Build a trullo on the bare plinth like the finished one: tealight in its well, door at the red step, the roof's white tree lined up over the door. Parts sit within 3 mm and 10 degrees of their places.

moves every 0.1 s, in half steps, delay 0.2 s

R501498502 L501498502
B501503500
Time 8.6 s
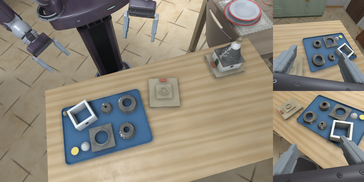C566 R405662360560570462446500416094e373552388 L495631362482557420402495518094e487540440

B503512500
B505523500
B507535500
B510545500
B512554500
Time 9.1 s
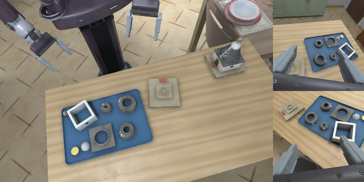C566 R411662362560570462446500416094e378552389 L499631363483558420402495518094e492540441

B514560500
B515565500
B515566500
B514566500
B514563500
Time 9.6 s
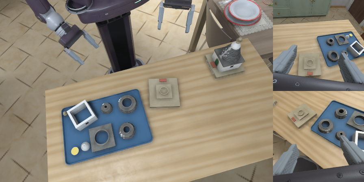C566 R442662370560570462446500416094e406552396 L531631371483557420402495518094e520540449

B513558499
B511551500
B509542500
B507531500
B505519500
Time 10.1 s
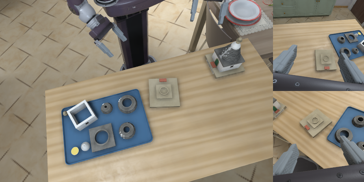C566 R472662378560570462446500416094e437552404 L561631379482557420402495518094e551540457

B502508500
hold
hold
hold
hold
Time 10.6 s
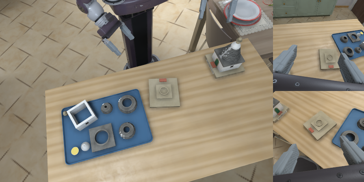C566 R478662379560570462446500416094e446552407 L567631380482557420402495518094e560540459

hold
hold
hold
hold
R498500501 L498500501
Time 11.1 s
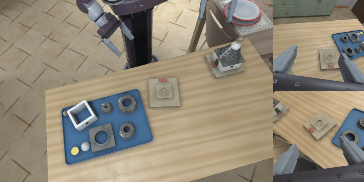C566 R478662379560570462446500416094e446552407 L567631380482557420402495518094e560540459

R501508502e500510500 L501508502e500510500
R501522502e500524500 L501524502e500524500
R501538502e499540498 L501540502e502538499
R501550502e497552495 L501550502e503546494
R501554502e496554493 L501552502e503550494
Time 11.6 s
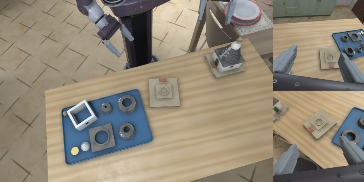C566 R478665379560570462446500416094e446555406 L567635380482557420402495518094e560542459

R500550500e499550498 L501548502e501548497
R500544500e501546502 L501544502e498546501
R501544502e501544502 L499544503e498546501
R499544503e500546500 L499546503e500548500
R499542503e502544503 L501542502e499546503
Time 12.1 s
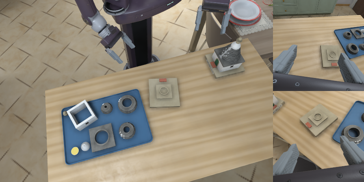C566 R478679379560570462446500416094e445568405 L567648380482557420402495518094e561554458

R501532502e506534510 L500532500e494540510
R501516502e507518508 L500516500e494524510
hold
hold
hold
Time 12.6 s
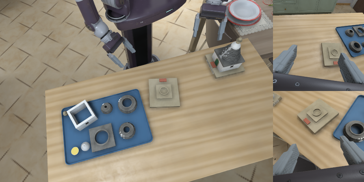C566 R478687379560570462446500416094e446577407 L567656380482557420402495518094e560565459

hold
R488504484504502500462 L520500507500494500500
R474508462512506500500 L541500511500488500500
R460512438519510501500 L560500516500482500500
R448512421524514502500 L570500518500480500500
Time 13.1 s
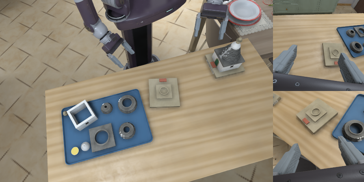C566 R476687377560571463446502416070e445577406 L570656381485557419401495515094e560565459

R440512410525518504500 L575500522500478500500
R434510404523522508500 L573500523500478500500
R433508402520526511500 L562500524500480500500
R433504402519528512500 L550498522502484499500
R433502402515532514500 L530498515502490499500
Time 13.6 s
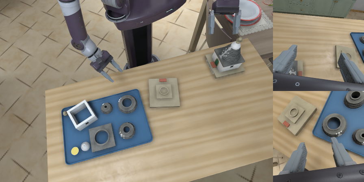C566 R462691355552580471434517427056e442579394 L587656386498557418400494498094e564565461

R430504402513534515500
R430504402509536516500
R432506401505536518500
R433508402500538516500
R434512404496538516500
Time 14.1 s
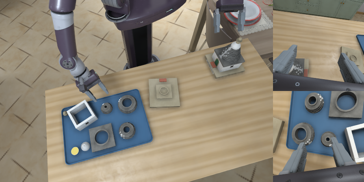C566 R444693329533590470414516452056e441584384 L592656388503558418400495492094e565565463

R435516406492538514500
R437520409489538513500
R438526411484538512500
R439530413481538511500
R440536415479536507500
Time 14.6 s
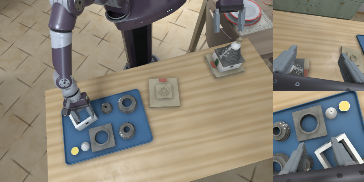C566 R427698304511591460402503482056e439595374 L592656388503558418400495492094e565565463

R443538417478536506500
R445540421475534505500
R451538427474528503500
R462530441478522501500
R474520459484516500500
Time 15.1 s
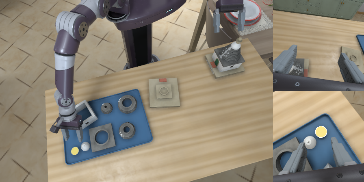C566 R413709282491582444401499513056e437614365 L592656388503558418400495492094e565565463

R488508479489508501500
R496500493
hold
hold
hold
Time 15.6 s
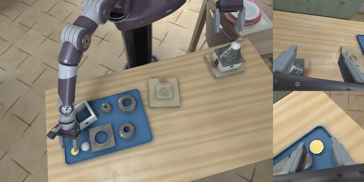C566 R408713275486577437402500522056e436626363 L592656388503558418400495492094e565565463

hold
L502498503
R500494504 L503498505
hold
hold
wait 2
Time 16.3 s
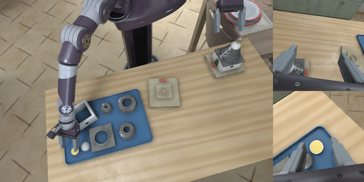C566 R408713275486576437402500522056e436626363 L592656388503558418400495492094e565565463

R506514499
R512528493
R512538489
R508536486
R505530488
R501520490
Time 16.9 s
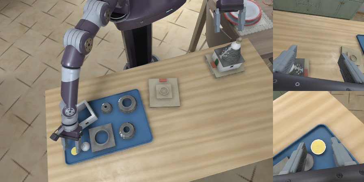C566 R409718273486577437402500522056e437632362 L592656388503558418400495492094e565565463

R500508496
hold
hold
R501496502500500500460
R501496502500500500460
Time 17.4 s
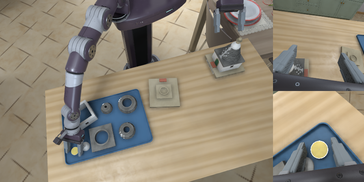C566 R410723271486577437402500522056e437639361 L592656388503558418400495492094e565565463

R499496503500500500460
R500496504500500500490
R502496503500500500490
R501496502500500500490
hold
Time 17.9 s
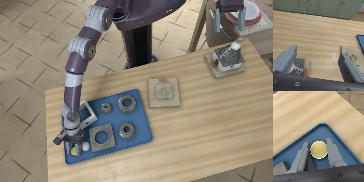C566 R410723271486577438402500522036e437639361 L592656388503558418400495492094e565565463

hold
R502498503
hold
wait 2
R500478504
R504460507
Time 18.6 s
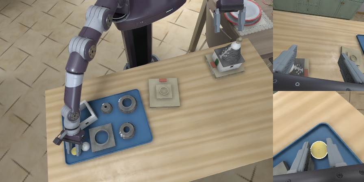C566 R410723271486577438402500522036e437640361 L592656388503558418400495492094e565565463

R519440521497498499500
R534436540497494499500
R541448552498490501500
R546470557498486501500
R548482556498486501500e520474546
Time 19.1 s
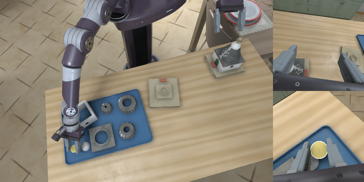C566 R413713274487576436402500520036e439626362 L592656388503558418400495492094e565565463

R555486561497482499500
R569490576496476500500
R582494587496470500500
R587498588495468499500
R589502587496468498500
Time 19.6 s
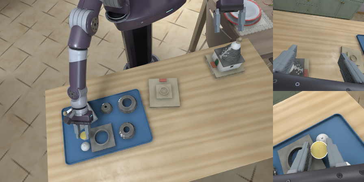C566 R426708289496573432400500506036e445619378 L592656388503558419400495492094e565565463

R590504585497468499500e526482557
R592504584499468498500e521470541 Le504496495
R592504581499468498500
R595504582499466498500
R596502579502466499500
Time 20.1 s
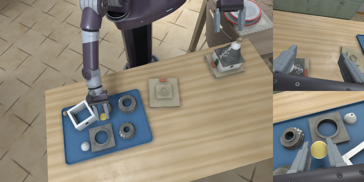C566 R449708311514571431402499479036e453615396 L592656388503558418400495492094e565564462

R602504578504468500500
R604504574504468500500
R607504566504468500500
R608504560505466501500
R611502557506468503500
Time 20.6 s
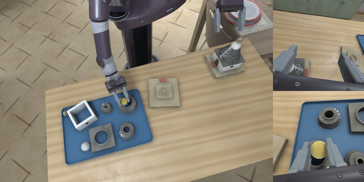C566 R474709330532572438412499453036e460607401 L592656389503558418400495492094e565564462

R613502553506468503500
R611504549505472501500
R608504544504478500500
R591504538504486500500
R567502529502492499500
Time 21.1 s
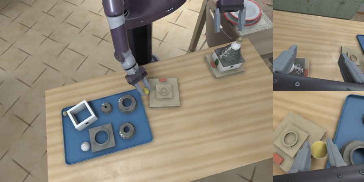C566 R502710344544576452427499432036e471604403 L592656389503558418400495492094e565564462

R540502518
hold
R505500504
hold
hold
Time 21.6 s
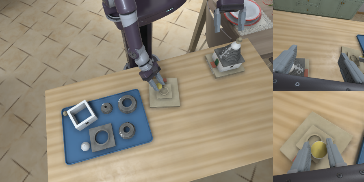C566 R517711350547576456432500427036e478605405 L593656389503558418400495492094e565564462

R514500497e511500491
R528504493e522502483
R534508492e525508479
R529512495e524510482
R517514497e516510484
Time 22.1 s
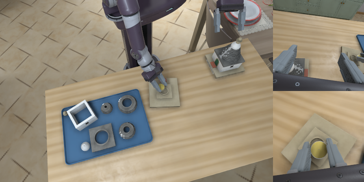C566 R521712349547577456432500427036e480605403 L592656389503558418400495492094e565564462

R506512499e511508487
R501510502e507506489
R499510503e506506490
R498512501e504510491
R498512501e501510495
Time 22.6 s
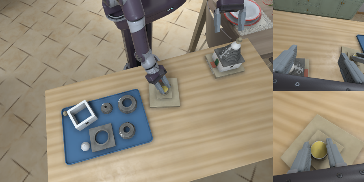C566 R524715348547577456432500427036e484607399 L592656389503558418400495492094e565564462

Re501506497
hold
R499500503
hold
R499500503500500500515
hold
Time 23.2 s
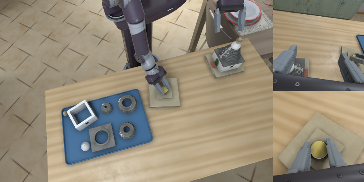C566 R524717348547576456432500427036e485609397 L592656389503558418400495492094e565564462

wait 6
R498498501
hold
hold
R498484501
R493468500
R468460496
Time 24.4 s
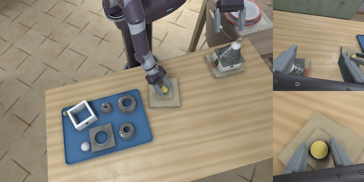C566 R524718348547576456432500427051e485609397 L593656389503558418400495492094e565564462

R438464489
R413474481500504500500
R398484478501506502500
R390488477501508502500
R390492477500508500487
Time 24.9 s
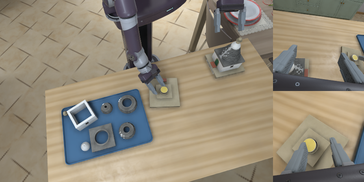C566 R513710346547576455431500428051e478602397 L593656389503558418400495492094e565564462

R389494478500508500500
R389496478501508502500
R389496478501508502500
R390496477499508503500
R389496478498510501500
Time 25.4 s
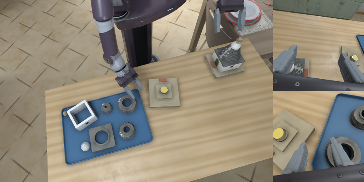C566 R485707340544576453427501432051e461599392 L592656389503558418400495492094e565564462

R389494478500510500500
R390494477501508502500
R389496476501508502500
R389496478499508503500
R391496479498508501500
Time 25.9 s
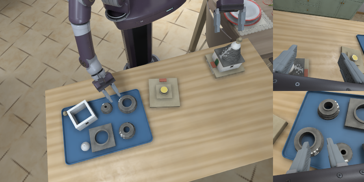C566 R457706334541576450422501437038e445599389 L592656389503558418400495492094e565564462

R397496481500508500500
R405498483501506502500
R426500487
R451502491
R475500496
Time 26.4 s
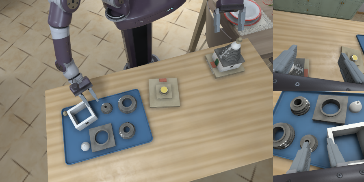C566 R430706328538576448419501442038e429603388 L592656389503558418400495492094e565564462

hold
hold
R501498502
R502500499
R508508491
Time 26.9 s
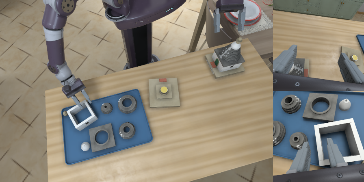C566 R424706326537577448418500442038e426605388 L592656388503558418400495492094e565564462

R516518484
R517534481
R514546485
R508544491
R507536496
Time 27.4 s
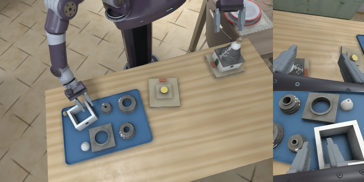C566 R426711323537577448418500442038e427608385 L592656389503558418400495492094e565564462

R503528498
R502520499
R501508502
hold
hold
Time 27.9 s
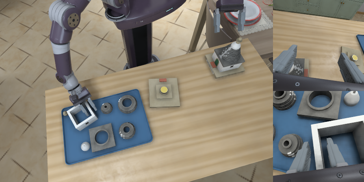C566 R427720321537577448418500442038e426617382 L592656388503558418400495492094e565564462

R502498503500500500462
hold
R501498502
hold
hold
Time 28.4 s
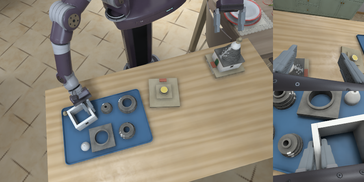C566 R427721321537577448418500442016e426617382 L592656388503558418400495492094e565564462

hold
R501480502
R508462502500502500500
R528446500500510504500
R551440505503518505500
R562450508507526505500
R562466508510532506500
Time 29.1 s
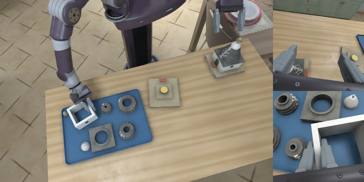C566 R431714321533578447415501447016e429611383 L592656388504558419400495492094e565564462

R557482507510536506500
R553486504510536506500
R552488507509536504500
R552488507508536502500
R553490509505536501500
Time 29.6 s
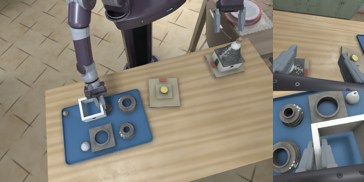C566 R445708322513584448403500476016e447600386 L592656388503558419400495492094e565564462

R554490506503536501500
R555492508501536502500
R555492508500536500500
R554494510500536500500
R552494507498536501500
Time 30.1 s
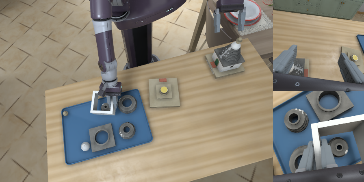C566 R459708324495587451401500511016e462602395 L592656388503558419400495492094e565564462

R551492505497536502500
R551492505497536502500e542504490
R552494507497536502500e542502481
R553494509497536502500e547498473 Le502498499
R552494510498536504500e548502475
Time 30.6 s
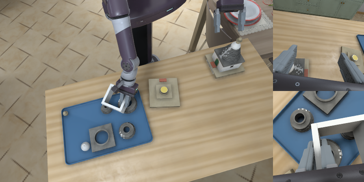C566 R473707325478586454410500544016e473607400 L592656388503558418400495492094e565564462

R552492510498536504500e547510478
R553492509498538504500e546518480
R553494509498538504500e548520479
R552494510498536504500
R552494510498536504500
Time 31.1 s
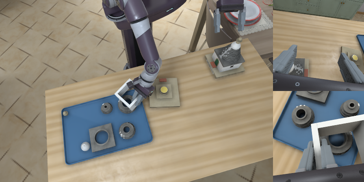C566 R486706327460584462431500573016e485609394 L592656388503558418400495492094e565564462

R552494510498536504500
R552494510499536505500
R552494510499536505500
R553496511499538505500
R554496510499538505500
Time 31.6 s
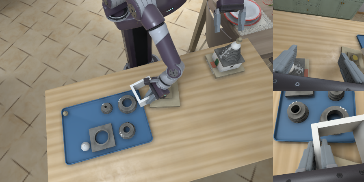C566 R500705329446581476460500592016e498616389 L592656389503558418400495492094e565564463

R556498509501536506500
R565500509501534506500
R570504510501530506500
R561510509500518504500
R542516506500508500500e532548491
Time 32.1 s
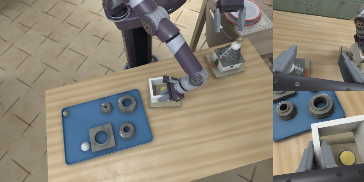C566 R516705332437577495493500600016e510630383 L593656389503558418400495492094e565564463

R521510504
hold
hold
hold
R497496502503500501500
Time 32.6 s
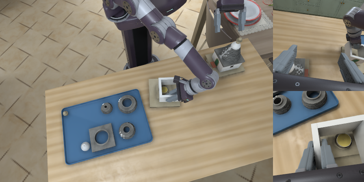C566 R525708333436577499499501600016e517641381 L593656389503558418400495492094e564565463

hold
R491498505504500502500
R482500513507500505500
R476508518509500508500
R478518517509500508500
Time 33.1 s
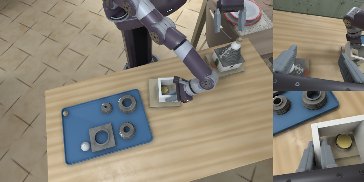C566 R523708333435576500499500600016e517641381 L593656389503558418400495492094e564565463

R482524513508500507500
R489520509
R492512507
R492502509
R491496512
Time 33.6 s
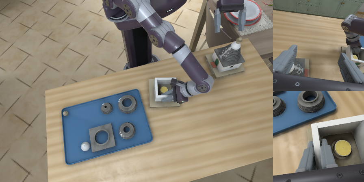C566 R519714335431572504500495600016e517646380 L593656388503558418400495492094e564565463

R493496508500500500500
R498496504499500498500
R498500504497500495500
R498502504496500493500
R498504504497500495500
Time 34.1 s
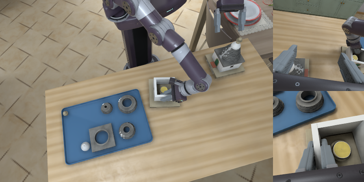C566 R518715336432573502499496600016e516643381 L593656389503558418400495492094e564565463

R499502503498500497500
hold
hold
R498500501498500501514
hold
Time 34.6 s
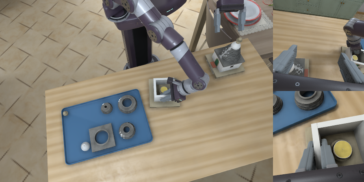C566 R518716337435576500499499600016e515641382 L593656389503558418400495492094e565565463

hold
hold
hold
hold
R498482501
R497462502
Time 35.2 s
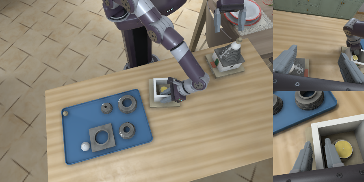C566 R518717337434575499499500600030e515641382 L593656389503558418400495492094e565565463

R493438500
R484428496500500500540
R452446477502492499540
R421474458502480499540
R407494450500470500531
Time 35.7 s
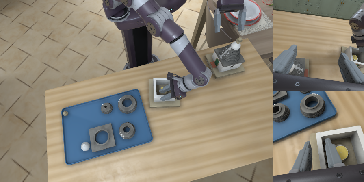C566 R516704335435576499498500600048e514631382 L593656389503558418400495492094e565565463

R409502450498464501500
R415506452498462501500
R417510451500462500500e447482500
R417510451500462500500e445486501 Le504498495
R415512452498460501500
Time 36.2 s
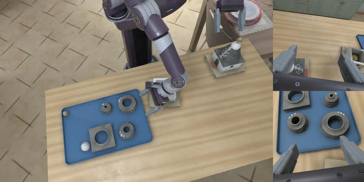C566 R494704322438576481470500595094e501620381 L592656389503558418400495492094e565565463

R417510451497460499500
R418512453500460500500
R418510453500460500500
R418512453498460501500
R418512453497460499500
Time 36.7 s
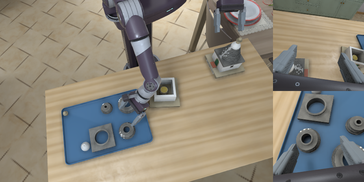C566 R473708309448577462439499580094e487617380 L592656389503558418400495492094e565564462

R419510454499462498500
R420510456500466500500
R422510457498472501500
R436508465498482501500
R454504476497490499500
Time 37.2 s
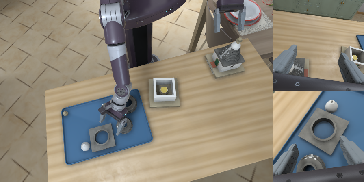C566 R452712297464577448417499556094e471618378 L592656389503558418400495492094e565564462

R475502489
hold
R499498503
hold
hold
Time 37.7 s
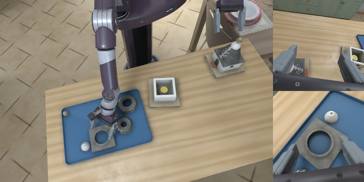C566 R444713293468577445414500550094e464621375 L592656388503558418400495492094e565564462

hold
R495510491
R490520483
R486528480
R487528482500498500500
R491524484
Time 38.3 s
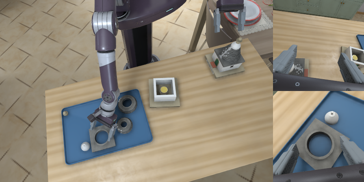C566 R443715291467577445414500551094e463623373 L592656389503558418400495492094e565564462

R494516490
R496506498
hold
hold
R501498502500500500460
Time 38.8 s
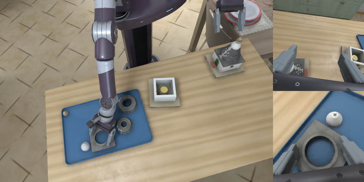C566 R440721287468577445413500550094e462629370 L592656388503558418400495492094e565564462

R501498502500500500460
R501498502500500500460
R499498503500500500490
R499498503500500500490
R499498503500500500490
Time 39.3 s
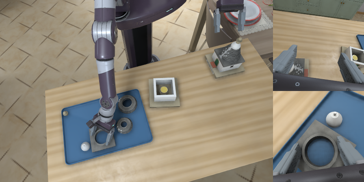C566 R440721287468577445413500550082e462629370 L592656388503558418400495492094e565564462

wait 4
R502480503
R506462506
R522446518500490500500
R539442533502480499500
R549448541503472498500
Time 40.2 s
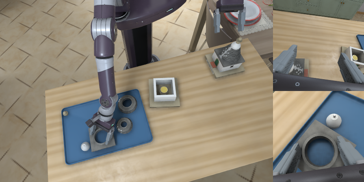C566 R441717288468577445413500549082e462626371 L592656388503558418400495492094e565564462

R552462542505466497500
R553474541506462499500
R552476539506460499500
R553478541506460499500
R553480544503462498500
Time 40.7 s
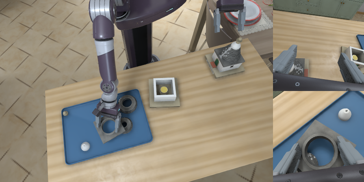C566 R454707298486580441403499523082e463612380 L592656388503558418400495492094e565564462

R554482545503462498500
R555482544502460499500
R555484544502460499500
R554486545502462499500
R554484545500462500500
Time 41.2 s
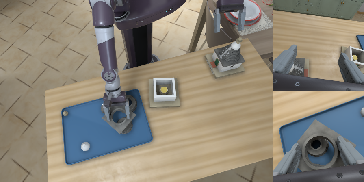C566 R467703309507582443401500488082e464605388 L592656388503558418400495492094e565564462

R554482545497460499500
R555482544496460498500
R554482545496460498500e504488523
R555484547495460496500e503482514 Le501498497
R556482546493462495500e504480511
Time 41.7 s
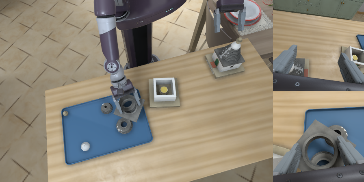C566 R481700320526581447411500455082e465602397 L592656389503558418400495492094e565564462

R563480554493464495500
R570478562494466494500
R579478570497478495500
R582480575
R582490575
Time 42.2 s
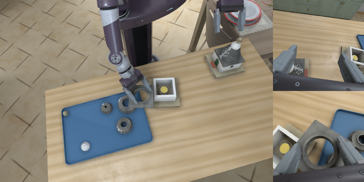C566 R497696334544577455429500430082e467598403 L592656388503558418400495492094e566564462

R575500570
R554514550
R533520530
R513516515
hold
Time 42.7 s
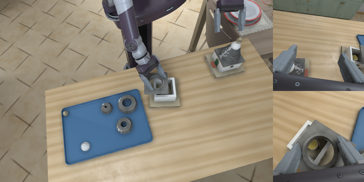C566 R514697349545577455429500429082e474594411 L593656389503558418400495492094e566564462

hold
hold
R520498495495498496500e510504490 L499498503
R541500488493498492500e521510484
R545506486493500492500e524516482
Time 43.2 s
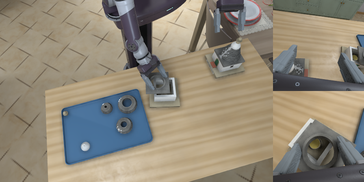C566 R515698350546577455430500429082e475595411 L592656389503558418400495492094e566564462

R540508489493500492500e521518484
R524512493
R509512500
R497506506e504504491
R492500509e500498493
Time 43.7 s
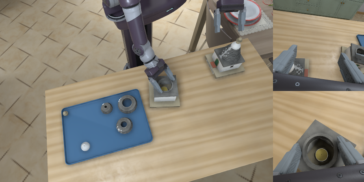C566 R525702347550572452430501428082e480599406 L593656389503558418400495492094e565564462

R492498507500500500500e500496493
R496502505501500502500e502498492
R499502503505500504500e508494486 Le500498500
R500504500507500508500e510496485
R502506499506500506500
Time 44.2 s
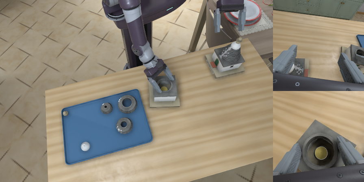C566 R524703348550572452430501428082e481599404 L593656389503558418400495492094e566563461

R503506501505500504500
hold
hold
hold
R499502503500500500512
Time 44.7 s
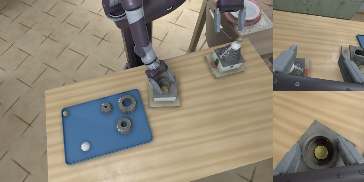C566 R524704348546576455430500428082e483598402 L592656389503558418400495492094e566563461

hold
hold
R500502500
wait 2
R498484501
R492466498502498499500
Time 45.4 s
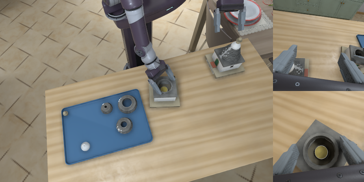C566 R524704348546576455430500428094e483599402 L592656389503558418400495492094e566563461

R465460490500492500500
R435468482501484502500
R409488478502474503500
R397508473502468503500
R393522474502464503500
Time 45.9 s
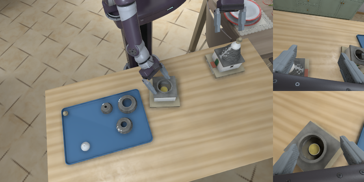C566 R516697345549577460436500423094e478592400 L593656389503558418400495492094e566563461

R391528475503464505500
R390532477501464506500
R393534478501464506500
R396536479500466504500
R406536480500472504500
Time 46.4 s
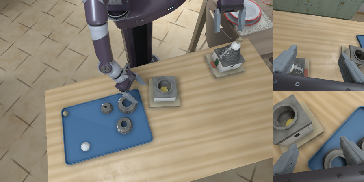C566 R488704339557579478464500407094e460595383 L592656388503558418400495492094e566563461

R428532483500482504500
R453526490500490504500
R477516497
R494504501
hold
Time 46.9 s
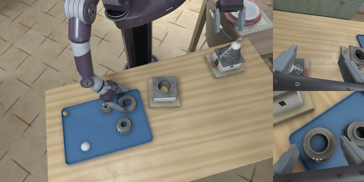C566 R470712334558581490482500402094e446605375 L592656388503558418400495492094e566563461

hold
hold
hold
R513510502
R523520501
R526528501
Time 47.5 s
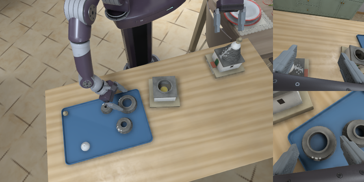C566 R469712334557581490482500402094e446606374 L592656388503558418400495492094e566563461

R523528501
R516524500499500498500
R510518501
R503510501
hold
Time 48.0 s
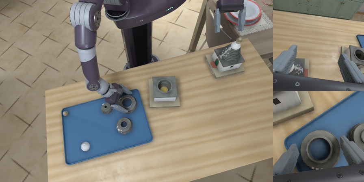C566 R475719334558581490482500402094e449611372 L592656388503558418400495492094e566563461

R501498502
R501496502500500500460
R501498502500500500460
R501498502500502500490
R501498502500500500490
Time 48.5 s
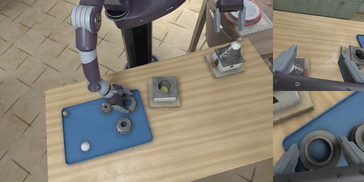C566 R476721333558581490483500402088e449613371 L592656389503558418400495492094e566563461

R499498503500500500490
hold
hold
hold
hold
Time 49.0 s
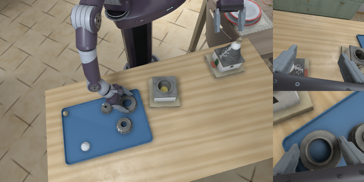C566 R476721333558581489482500402088e449613372 L592656388503558418400495492094e566563461

hold
hold
R502498503
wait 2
R500480504
R502460503500502500500
R505436501499508503500
R514424504501516506500
R524424505502526508500
R533432506504532507500
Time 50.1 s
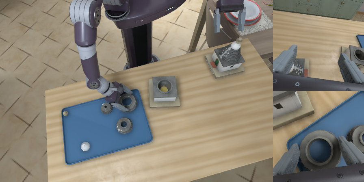C566 R476714334557581488479500402088e450606374 L592656388503558418400495492094e566563462

R542444508504534507500
R547454510505536509500
R554464513505536509500
R556468514506534506500
R558474517505534504500
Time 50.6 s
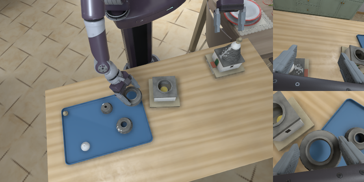C566 R485699335545586476452500412088e461589384 L592656388503558418400495492094e566563461

R560478516504534502500
R560480521504534502500
R558478525504534502500
R556480533503534501500
R553480536502534499500
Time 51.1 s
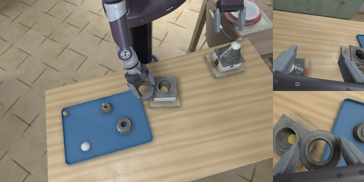C566 R500693338531589467427500432088e474582393 L592656389503558418400495492094e566563461

R547480542498534497500
R540482546494532497500
R529494543490526494500
R517506534488520495500e494534554
R511512528485516495500e504520528
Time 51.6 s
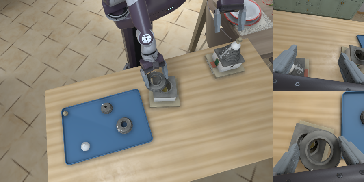C566 R513688348519588458409500458088e481580408 L593656388503558418400495492094e566563461

R513512523485514495500e516510512
R513520515490510494500e515520505 Le502500499
R509532511494506497500e512530500
R501522506496504498500
R498506504
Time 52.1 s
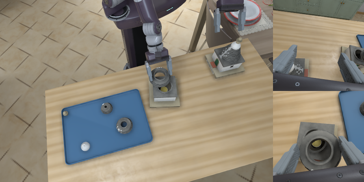C566 R517692354516582445404499472088e483587416 L592656389503558418400495492094e565564462

hold
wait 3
R498498501
hold
R498498501
hold
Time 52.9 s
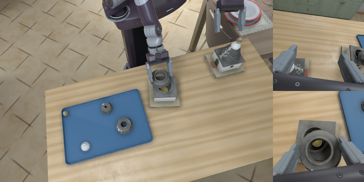C566 R517695355516581444404500473088e483590416 L593656389503558418400495492094e565564462

hold
R510500485
R522500469e525502467
R525502463
R522504469
R512508481
R505506493
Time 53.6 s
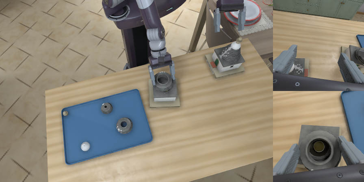C566 R521695349516581444404500473088e487590410 L593656389503558418400495492094e566564462

R500508500
R499510503
R499512503
R500510500
R499506503
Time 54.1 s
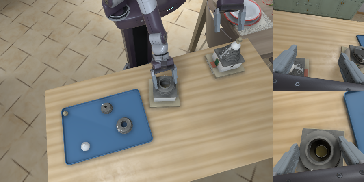C566 R523699347516581443404500473088e489593408 L592656389503558418400495492094e566564462

hold
hold
hold
R498502501502500499510
hold
hold
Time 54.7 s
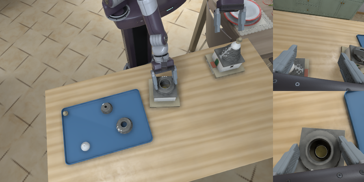C566 R523700346515581443404499473088e490595408 L593656389503558418400495492094e566564462

hold
hold
hold
R499480503
R496462500
R478448490505496501500
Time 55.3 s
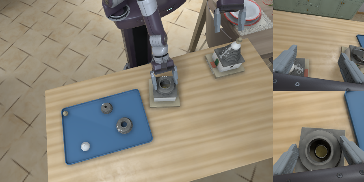C566 R523700346516581444404500473094e490595407 L593656389503558418400495492094e566564462

R460448479511490503500
R452466472514486504500
R452490472515486505500
R454504471513484506500
R454508471510482506492
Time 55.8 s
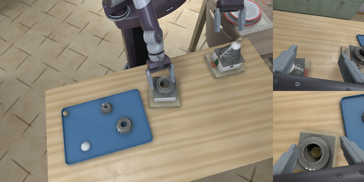C566 R517690343518585450406500467094e485584406 L593656389503558418400495492094e566564462

R440514460506478503500
R427522452500472500500
R418528445494468497500
R418528445490468494500
R418530445489468493500
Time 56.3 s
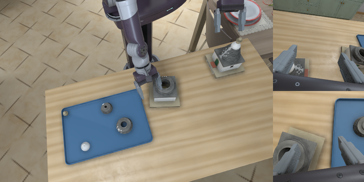C566 R503694333523589461414501450086e477587397 L593656389503558418400495492094e566564462

R420530444486468492500
R422532443485468490500
R423532445486468487500
R425536449489472488500
R430536450490476490500
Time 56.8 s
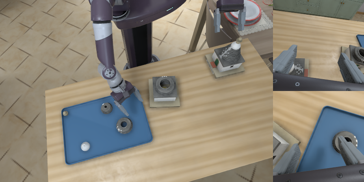C566 R482702318541583463432501426086e461606390 L592656389503558418400495492094e566564462

R447536464492486493500
R467530478495494496500
R486516492
hold
R501498502
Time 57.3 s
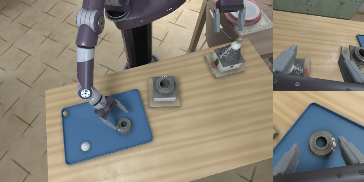C566 R467712307555577467447501415086e449623379 L592656388503558418400495492094e566564462

hold
R503500501
R513508495
R522518490
R523526487
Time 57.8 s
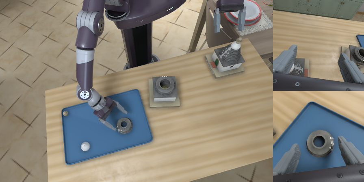C566 R466712307555577466447500415086e448624378 L592656389503558418400495492094e566564462

R521530488
R517526493
R510518497498500501500
R504508500
R502502503
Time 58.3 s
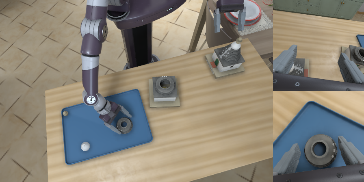C566 R471719304555577466447501415086e451631375 L592656388503558418400495492094e566564462

hold
R499498503500500500460
R501498502500500500460
R501498502500500500460
R501498502500500500490
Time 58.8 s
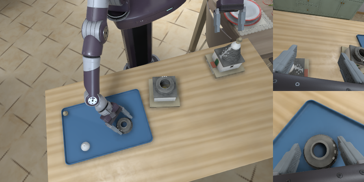C566 R472721303554577466447500415068e451632375 L592656389503558418400495492094e566564462

R501498502500500500490
R501498502500500500490
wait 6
R502498503
hold
hold
R502480503
R505462504500502500500
R515444510501510502500
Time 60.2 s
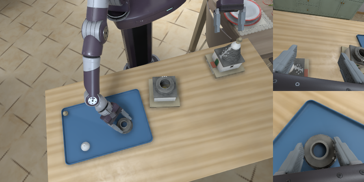C566 R472721304554577466447500415068e451632375 L592656388503558418400495492094e566564462

R527436519501520502500
R532442523502528503500
R534456524505534504500
R531470522505538504500
R528474521504538502500
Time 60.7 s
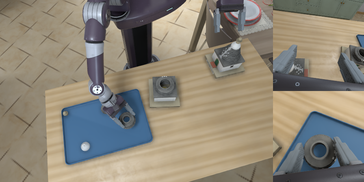C566 R477708307547578459434499425068e456618381 L592656389503558418400495492094e566564462

R529476523505538501500
R529476523505538501500
R529478523504538502500
R530480524503536501500
R530480524503536501500
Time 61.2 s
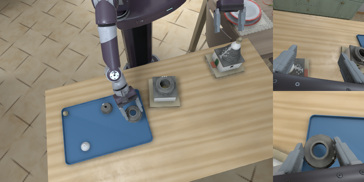C566 R485702312528581449412500452068e466606390 L592656388503558418400495492094e566564462

R530480524502538499500
R530482524500538500500
R530482524500538500500
R530482524500538500500
R530482524500538500500
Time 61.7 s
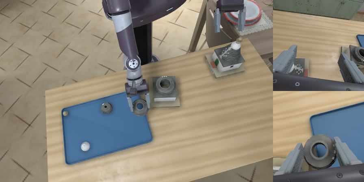C566 R492697318509582443401500485068e475599396 L592656389503558418400495492094e566564462

R531482526500538500500
R531484526500538500500
R531482526499536498500e539488501
R528484525497536499500e541488500 Le502498496
R528482525498538501500e539496501
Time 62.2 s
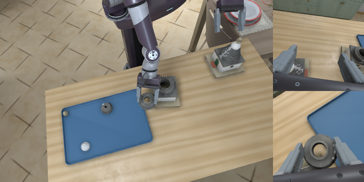C566 R500693324488581443402500520068e485594397 L592656389503558418400495492094e566564462

R529484527498538501500e540500502 Le497502502
R532482528498538501500
R530482529498538501500
R530482529498538501500
R529484527498538501500
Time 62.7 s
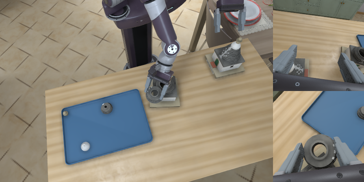C566 R508689331469580449414500551068e495592398 L593656389503558418400495492094e566564462

R531484526498538501500
R532484528498538501500
R532486528498538501500
R532488528498538501500
R533488530499536503500
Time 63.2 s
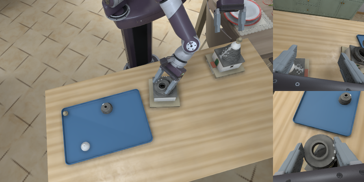C566 R516685338452579461437500578068e505595398 L593656389503558418400495492094e566564462

R534492531499536503500
R541500536499536503500
R544508537499534503500
R535522529498522501500
R518530515500510500500
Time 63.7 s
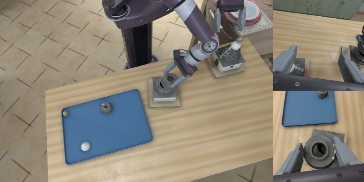C566 R526684347440577479466500594068e514602396 L593656389503558418400495492094e566564462

R506522506500504500500
hold
R498500501499500498500
hold
hold
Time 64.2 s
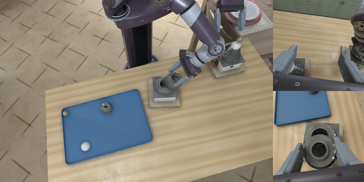C566 R530688350438576483474500597068e519609395 L593656389503558418400495492094e566564462

hold
hold
R496496500
R493496500
hold
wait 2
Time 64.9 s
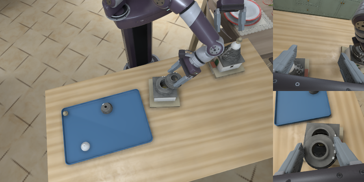C566 R530688349438577483474500597068e519609395 L593656389503558418400495492094e566564462

R478500499
R457500497
R450500497
R457502497
R474506499
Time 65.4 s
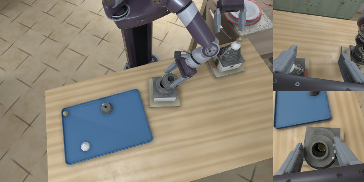C566 R525689349438577483474500596068e517607395 L593656389503558418400495492094e566564462

R488508500
R496510500
R498512501
R498512501
R497510502
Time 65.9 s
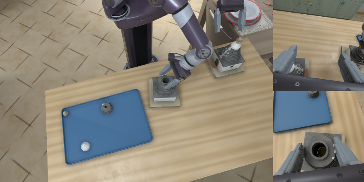C566 R520692348438577483474500596068e514606394 L593656389503558418400495492094e566564462

R497506502
hold
hold
R498500501500500500515
hold
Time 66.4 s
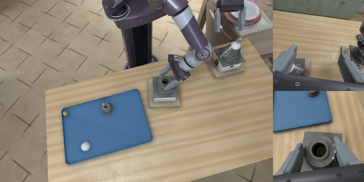C566 R520694348438576483474500596068e514607394 L593656389503558418400495492094e566564462

hold
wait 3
R498482501
R494468501
R468470496499496498500
R436484488499492498500
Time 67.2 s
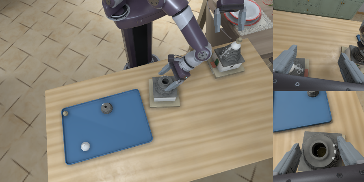C566 R520693348438576483474500596083e514607394 L593656389503558418400495492094e566564462

R411504482501482497500
R398520478502472499484
R395530477502466499500
R398532478499464498500
R400534479499464498500
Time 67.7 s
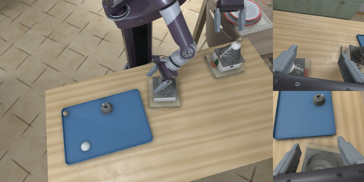C566 R503691344441577476462500593078e504598395 L593656389503558418400495492094e566564462

R400536479501462497500
R400536479501462497500
R400536481501464497500
R400536481502464499500
R401536480502464499500
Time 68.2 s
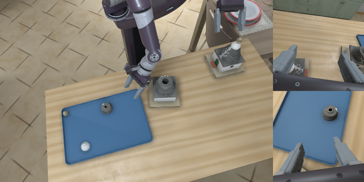C566 R477701338454579460434500575067e487596394 L593656389503558418400495492094e566564462

R405534483502468499500
R413530485500474500500e434530505
R431522489500484500500e452522497
R451516496500492500500e467514494
R473506497e482508497
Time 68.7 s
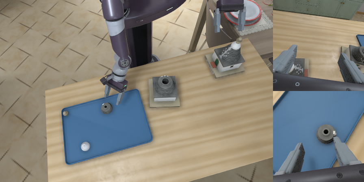C566 R453710333469581450415500553067e469603395 L592656389503558418400495492094e566564462

hold
hold
hold
hold
hold
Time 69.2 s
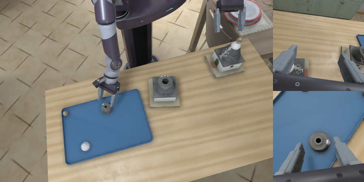C566 R447713332470581450414500550067e464605394 L592656389503558418400495492094e565564462

R501498502
hold
hold
R501498502
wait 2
R492510491
R486520480
R485528478
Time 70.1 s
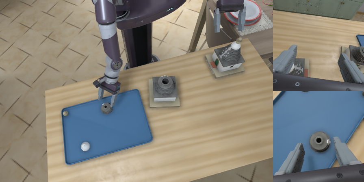C566 R447713332470581449414500550067e464605394 L592656389503558418400495492094e565564462

R488530479
R492526486
R493518492
R497508499
hold
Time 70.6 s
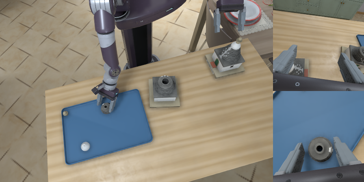C566 R444720326470581450414500550067e463612389 L592656388503558418400495492094e565564462

hold
R499498503498498501460
R498498501500498500460
R500498500500500500460
R501498502500502500490
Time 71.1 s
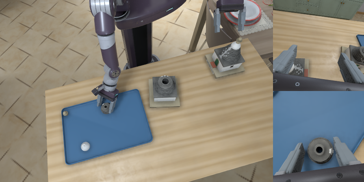C566 R444721326470581449413500550052e462613389 L592656389503558418400495492094e565564462

R499498503500500500490
R499498503500500500490
hold
hold
hold
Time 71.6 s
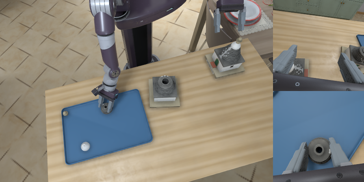C566 R443721326470581449413500550047e462613389 L592656389503558418400495492094e565564462

hold
R501482502
R506464503
R523446508500502500500
R545440514500506500500
R566438520500514500500
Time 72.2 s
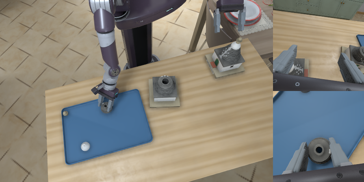C566 R444717326470581449414500550047e463610389 L592656388503558418400495492094e565564462

R583442524500522500500
R591448526500526500500
R592452528500528500500
R593456530502528499500
R595456529502528499500
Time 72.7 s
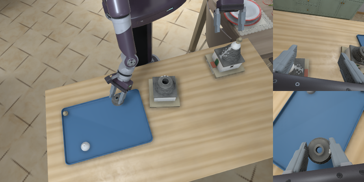C566 R463702332462580454423500564047e475596391 L592656389503558418400495492094e565564462

R596458531502528499500
R596458531501528497500
R596458531501528497500
R597458530502528499500
R598458531502526499500
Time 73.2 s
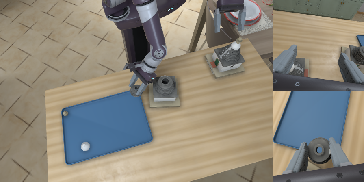C566 R488691339452581465441501581047e491589394 L593656389503558418400495492094e565564462

R597458532502528499500
R597462530502528499500
R597468530502526499500
R595480529500522500500
R587492527499516498500
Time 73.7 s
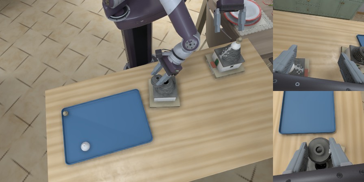C566 R513681346445581478462500593047e505590397 L593656389503558418400495492094e565564462

R562512520499510498500
R534524511
R512520505
hold
hold
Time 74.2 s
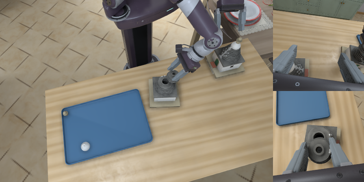C566 R529682351443581483472500596047e516598397 L593656389503558418400495492094e565564463

hold
hold
hold
R476498495
R457500490
R453504490
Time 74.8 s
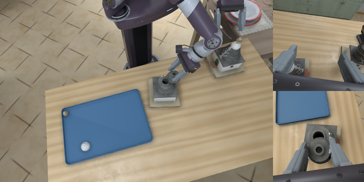C566 R529683351444581483472501596047e516598397 L593656389503558418400495492094e565564463

R461506492
R475508493
R487510498
R496510500
R498510501
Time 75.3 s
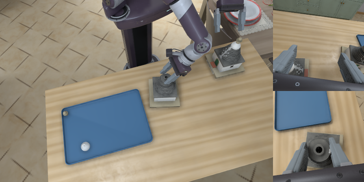C566 R520685348444581483472500596047e512596395 L593656389503558418400495492094e565564462

R498512501
R497512502
hold
R499500503
hold
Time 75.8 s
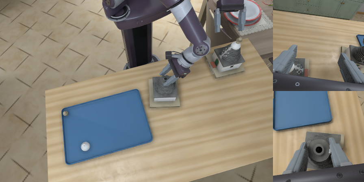C566 R520688348443581483472500596047e512598394 L593656389503558418400495492094e565564463

hold
R498500501500500500515
hold
hold
hold
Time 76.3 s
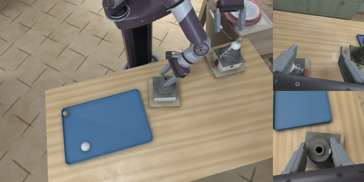C566 R520688348443581483472500596063e512598394 L593656389503558418400495492094e565564462

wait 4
R497498502
hold
hold
hold
R498482501
R494466497
R469466481
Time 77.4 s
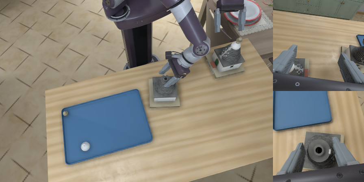C566 R519688348443581483472500596062e512598394 L593656389503558418400495492094e565564462

R440480463500498500500
R417500448500492500500
R407514438498488501500
R404524437499484503500
R406526436499482503496
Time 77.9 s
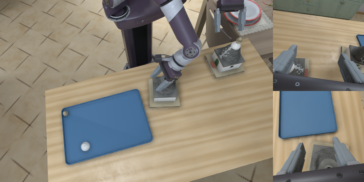C566 R507684340444581481469500595062e505593392 L593656389503558418400495492094e565564462

R407530438498482504500
R407528438497482502500
R407530438497482502500
R407528438497482502500
R407528438497482502500
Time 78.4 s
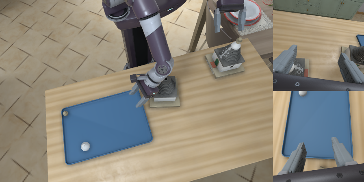C566 R483691323446580473455500589058e494596383 L593656389503558418400495492094e565564462

R407528438498482504500
R407530438498480504500
R409530437497480502500
R409528437497482502500
R407528438497482502500
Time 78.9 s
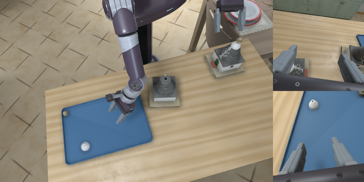C566 R459699306449579464441499581058e480602374 L592656389503558418400495492094e565564462

R409528437495482503500
R410528439495482503500
R413526441497484502500
R418524445498488501500
R437518458
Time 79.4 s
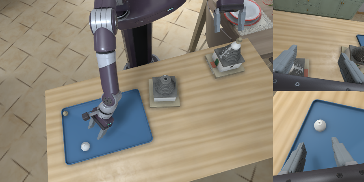C566 R436707290454577456430499571058e465613367 L592656389503558418400495492094e565564463

R456512472496496500500
R478504485
hold
hold
hold
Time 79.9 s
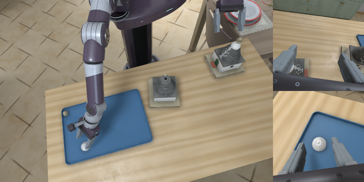C566 R423712281456577453427500568058e455623362 L592656388503558418400495492094e565564463

hold
hold
R504498502
R504496502
hold
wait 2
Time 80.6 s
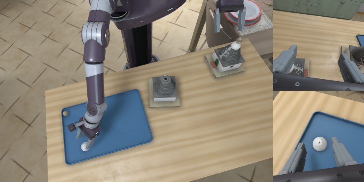C566 R424712281456577453427500568058e456623362 L592656388503558418400495492094e565564462

R491512492
R482528480
R482546480
R486550487500500500500
R492544493
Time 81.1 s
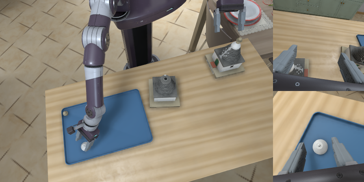C566 R421715279456577453427500568058e455627361 L592656389503558418400495492094e565564463

R495528499
R498512501
hold
R501498502
R501498502500500500460
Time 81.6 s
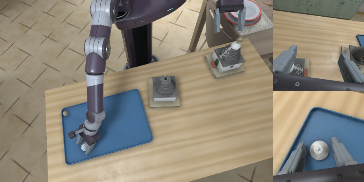C566 R420724277456577453427500568058e453638359 L592656389503558418400495492094e565564463

R501498502500500500460
R502498503500500500460
R500496504498500501490
R500496504500500500490
R499498503500500500490
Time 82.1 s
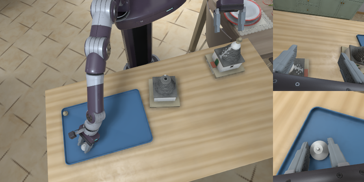C566 R420724277456577453427500568042e453638359 L592656388503558418400495492094e565564463

R501498502
hold
hold
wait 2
R502480503
R508462509
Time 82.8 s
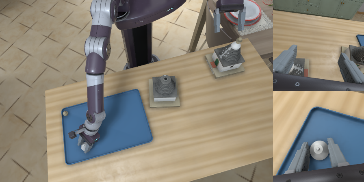C566 R420724277456577453427500568042e453638359 L592656388503558418400495492094e565564462

R528450525500498500500
R553446544500496500500
R572446558500490500500
R582452566502486499500
R586458570502484499500
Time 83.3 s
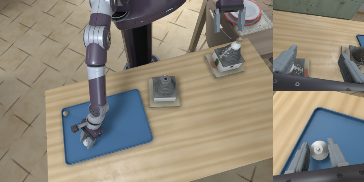C566 R427714282457576451425501566042e456626362 L592656388503558418400495492094e565564463

R586460570503482501500
R587462572503480501500
R587464572502480499500
R589464571502480499500
R588464569502480499500
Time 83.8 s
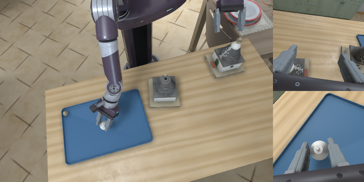C566 R449704300465576445415500553042e466608376 L592656388503558418400495492094e565564462

R588464569502480499500
R588466569502480499500
R588464569502480499500
R588464569502478499500
R588464569502478499500
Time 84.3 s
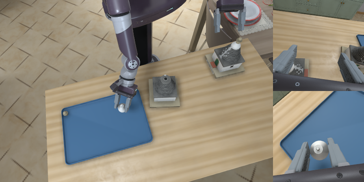C566 R472694318476576440407500537042e475596392 L592656389503558418400495492094e565564462

R588464569502480499500
R588464569502480499500e527456542 Le501500502
R588464569500480500500e530450532 Le498500501
R589466571500480500500
R588468569502480499500
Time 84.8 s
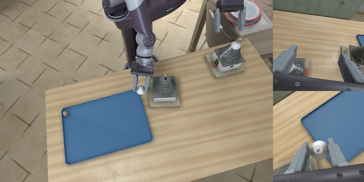C566 R495685335487576437402500520042e481586406 L592656389503558418400495492094e565564462

R585472569502484499500
R578480564502488499500
R560494549e513492515 Le504496495
R539506533502496499500
R519508517
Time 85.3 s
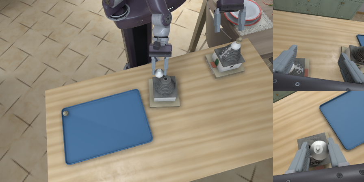C566 R516678352496576435400500506042e488578416 L593656389503558418400495492094e565564462

R506504506
hold
hold
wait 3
R497498502
hold
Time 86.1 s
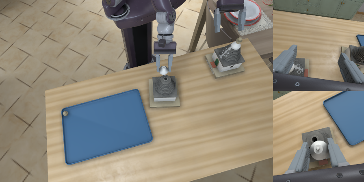C566 R520680355497577436400500505042e490579417 L593656389503558418400495492094e566564462

hold
hold
R504500484
R508502466
R508506461
R507508468
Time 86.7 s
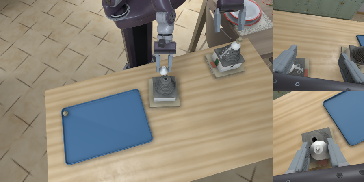C566 R520680354497577436400500505042e491579416 L592656389503558418400495492094e566564462

R505508481
R502508492
R500510500
R498512501
R498512501
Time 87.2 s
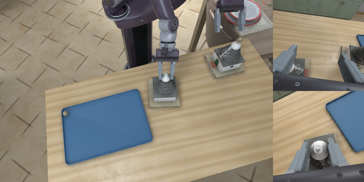C566 R522682347497577436400500505042e493582411 L593656389503558418400495492094e566564462

R498512501
hold
R498500501
R498500501500500500500
hold
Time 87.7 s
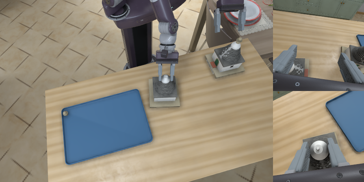C566 R522685347497577436400500505042e494584411 L593656389503558418400495492094e566564462

R498500501500500500514
hold
hold
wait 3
R498482501
R497464502
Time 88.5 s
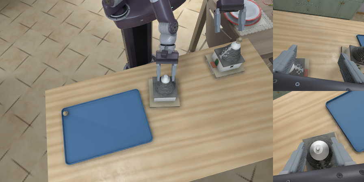C566 R522686347497577436400500505056e494584410 L593656389503558418400495492094e566564462

R488442500
R475436496
R441456490500506500500
R407490482500512500500
R389514478500520500500
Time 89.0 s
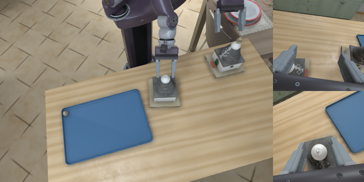C566 R520676346497577436400500505056e490577413 L593656389503558418400495492094e566564462

R385526480501526502500
R388532481499528503500
R389534483498530501483
R389534483498532501500
R387534484501532502500
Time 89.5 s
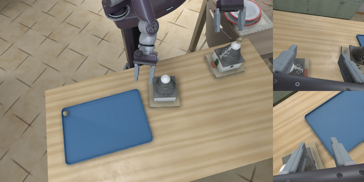C566 R494678341486577438402500522056e480578412 L592656389503558418400495492094e566564462

R388534481501530502500
R389534483498530501500
R390534485498532501500
R388534486498532501500
R390534485499530503500
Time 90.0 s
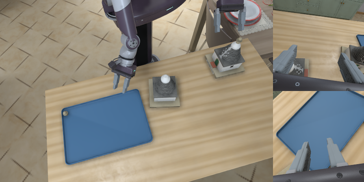C566 R465688336470577444412500547039e473585405 L592656389503558418400495492094e566564462

R390534485499530503500
R390532485498530501500
R390532485498530501500
R391532486498532501500
R393534485499532503500
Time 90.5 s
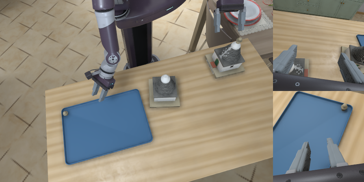C566 R437697331456577453427500569039e464594395 L592656389503558418400495492094e566564462

R393534485499530503500
R393532485500528500500
R398530487500522500500
R407528486498516501500
R428522491
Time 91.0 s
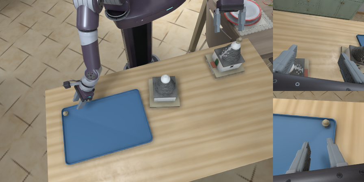C566 R409706326445577467448500585039e451604383 L592656388503558418400495492094e566564462

R450514494
R476506498
R493500500
hold
hold
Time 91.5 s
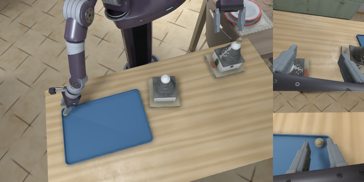C566 R393712323443577471454500589039e442612379 L592656388503558418400495492094e566564462

hold
R499498503
R493506500500502500500
R482518492
R477532488
R479542491
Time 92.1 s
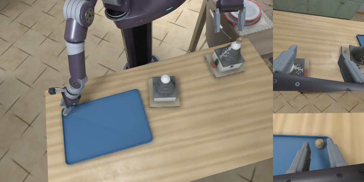C566 R392712323443577471455500589039e441613379 L592656389503558418400495492094e566564462

R485542495
R492532498
R497516499
R501504502
hold
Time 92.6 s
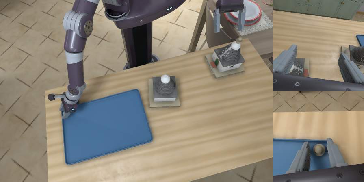C566 R387722321443577472455500589039e438623376 L592656388503558418400495492094e566564462

hold
R501498502500500500461
hold
hold
hold
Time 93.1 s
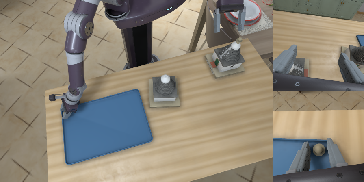C566 R387723320443577471455500589037e438624376 L592656388503558418400495492094e566564462

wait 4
R502496503
hold
hold
hold
R503482505
R510464506
R534452511498498501500
R561450518500494500500
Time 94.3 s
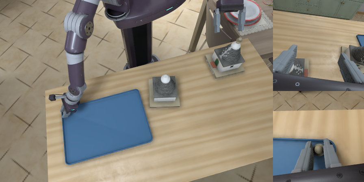C566 R388722321443577471455500589025e438623376 L592656388503558418400495492094e566564462

R583450524500488500500
R595454526500482500500
R603460527502478499500
R605462527502474499500
R605464527502472499500
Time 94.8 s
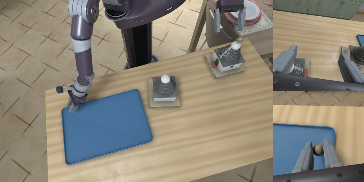C566 R404710325445576466448500585025e448609383 L592656388503558418400495492094e566564462

R605464527502472499500
R605466527502472499500
R607466526500472500500
R607466526499472498500
R605464527501470497500
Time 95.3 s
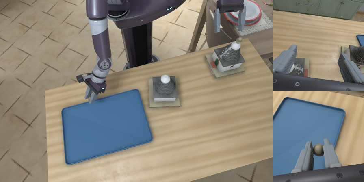C566 R431701331454576454429499570025e461598395 L592656389503558418400495492094e566564462

R605464527502470499500e536456530 Le498500501
R607464526502472499500e538452518 Le497500502
R607466526502472499500
R607466526502470499500
R608464528502470499500
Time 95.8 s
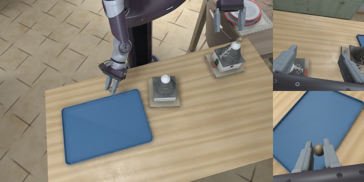C566 R458691338467576444414499550025e471587404 L592656389503558418400495492094e565564462

R608464528501470497500
R608464528501472497500
R608464528499472498500
R608464528500472500500
R605466527502472499500
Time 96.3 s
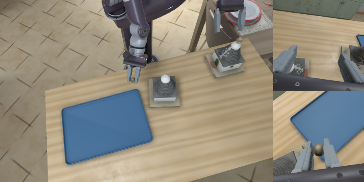C566 R486682345482576438404500527025e479579413 L592656389503558418400495492094e565564462

R601466528502478499500
R593468525501484497500
R574476520
R550484515502496499500
R526490508
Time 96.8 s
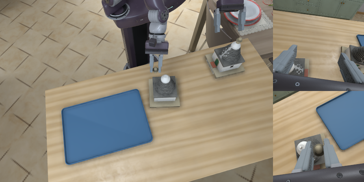C566 R512674352495576436400499507025e486573417 L593656389503558418400495492094e565564462

hold
hold
hold
hold
hold
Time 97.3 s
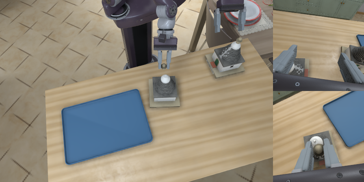C566 R519672354496577436400500505025e489572418 L593656389503558418400495492094e565564462

R497500499
hold
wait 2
R504498486
R508500470
R511504466
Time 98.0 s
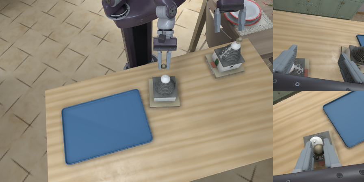C566 R519672354496577436400500505025e489572418 L593656389503558418400495492094e565564462

R511506471
R506508483
R502508492
R500510500
R499510503
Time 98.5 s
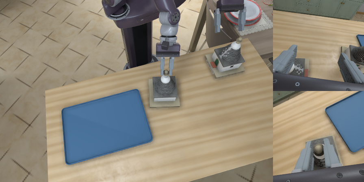C566 R522674347496577436400499506025e492575413 L593656389503558418400495492094e565564462

R499514503
R498516501
R498510501
hold
R498500501
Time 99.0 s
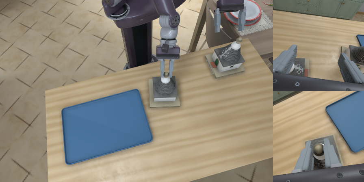C566 R522677346496577436400500506025e493577411 L593656389503558418400495492094e565564462

hold
R498500501500500500514
hold
hold
hold
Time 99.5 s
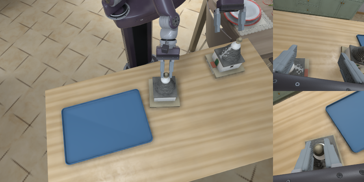C566 R522678346496577436400500505039e493578411 L593656389503558418400495492094e565564462

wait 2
R498482501
R499464505
R498446520
R495440540500500500540
R492450571500500500540
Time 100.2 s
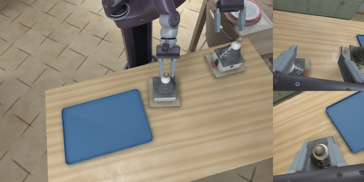C566 R522674346496577436400500505039e492575412 L593656389503558418400495492094e565564462

R489468598500500500540e477460552 Le498500501
R490480607500500500514
R490488600
R492494578
R492496555
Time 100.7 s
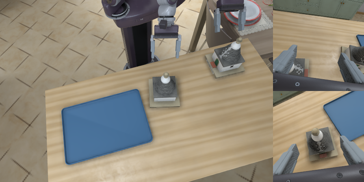C566 R520663365497576435400500505094e485565425 L592656389503558418400495492094e565564462

R495498528
hold
hold
hold
hold
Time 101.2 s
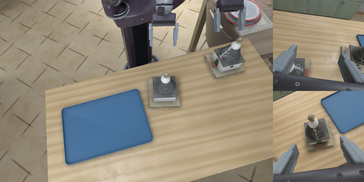C566 R519662378497576435400500505094e481564430 L592656389503558418400495492094e565564462

hold
hold
hold
hold
hold
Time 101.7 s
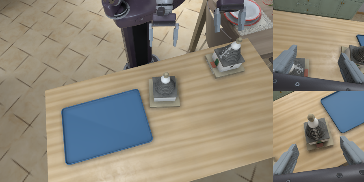C566 R519662377497576435400500505094e481564430 L593656389503558418400495492094e565564462

hold
hold
hold
hold
hold
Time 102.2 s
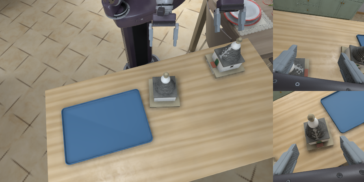C566 R519662377497576435400500505094e481564430 L593656389503558418400495492094e565564462

done
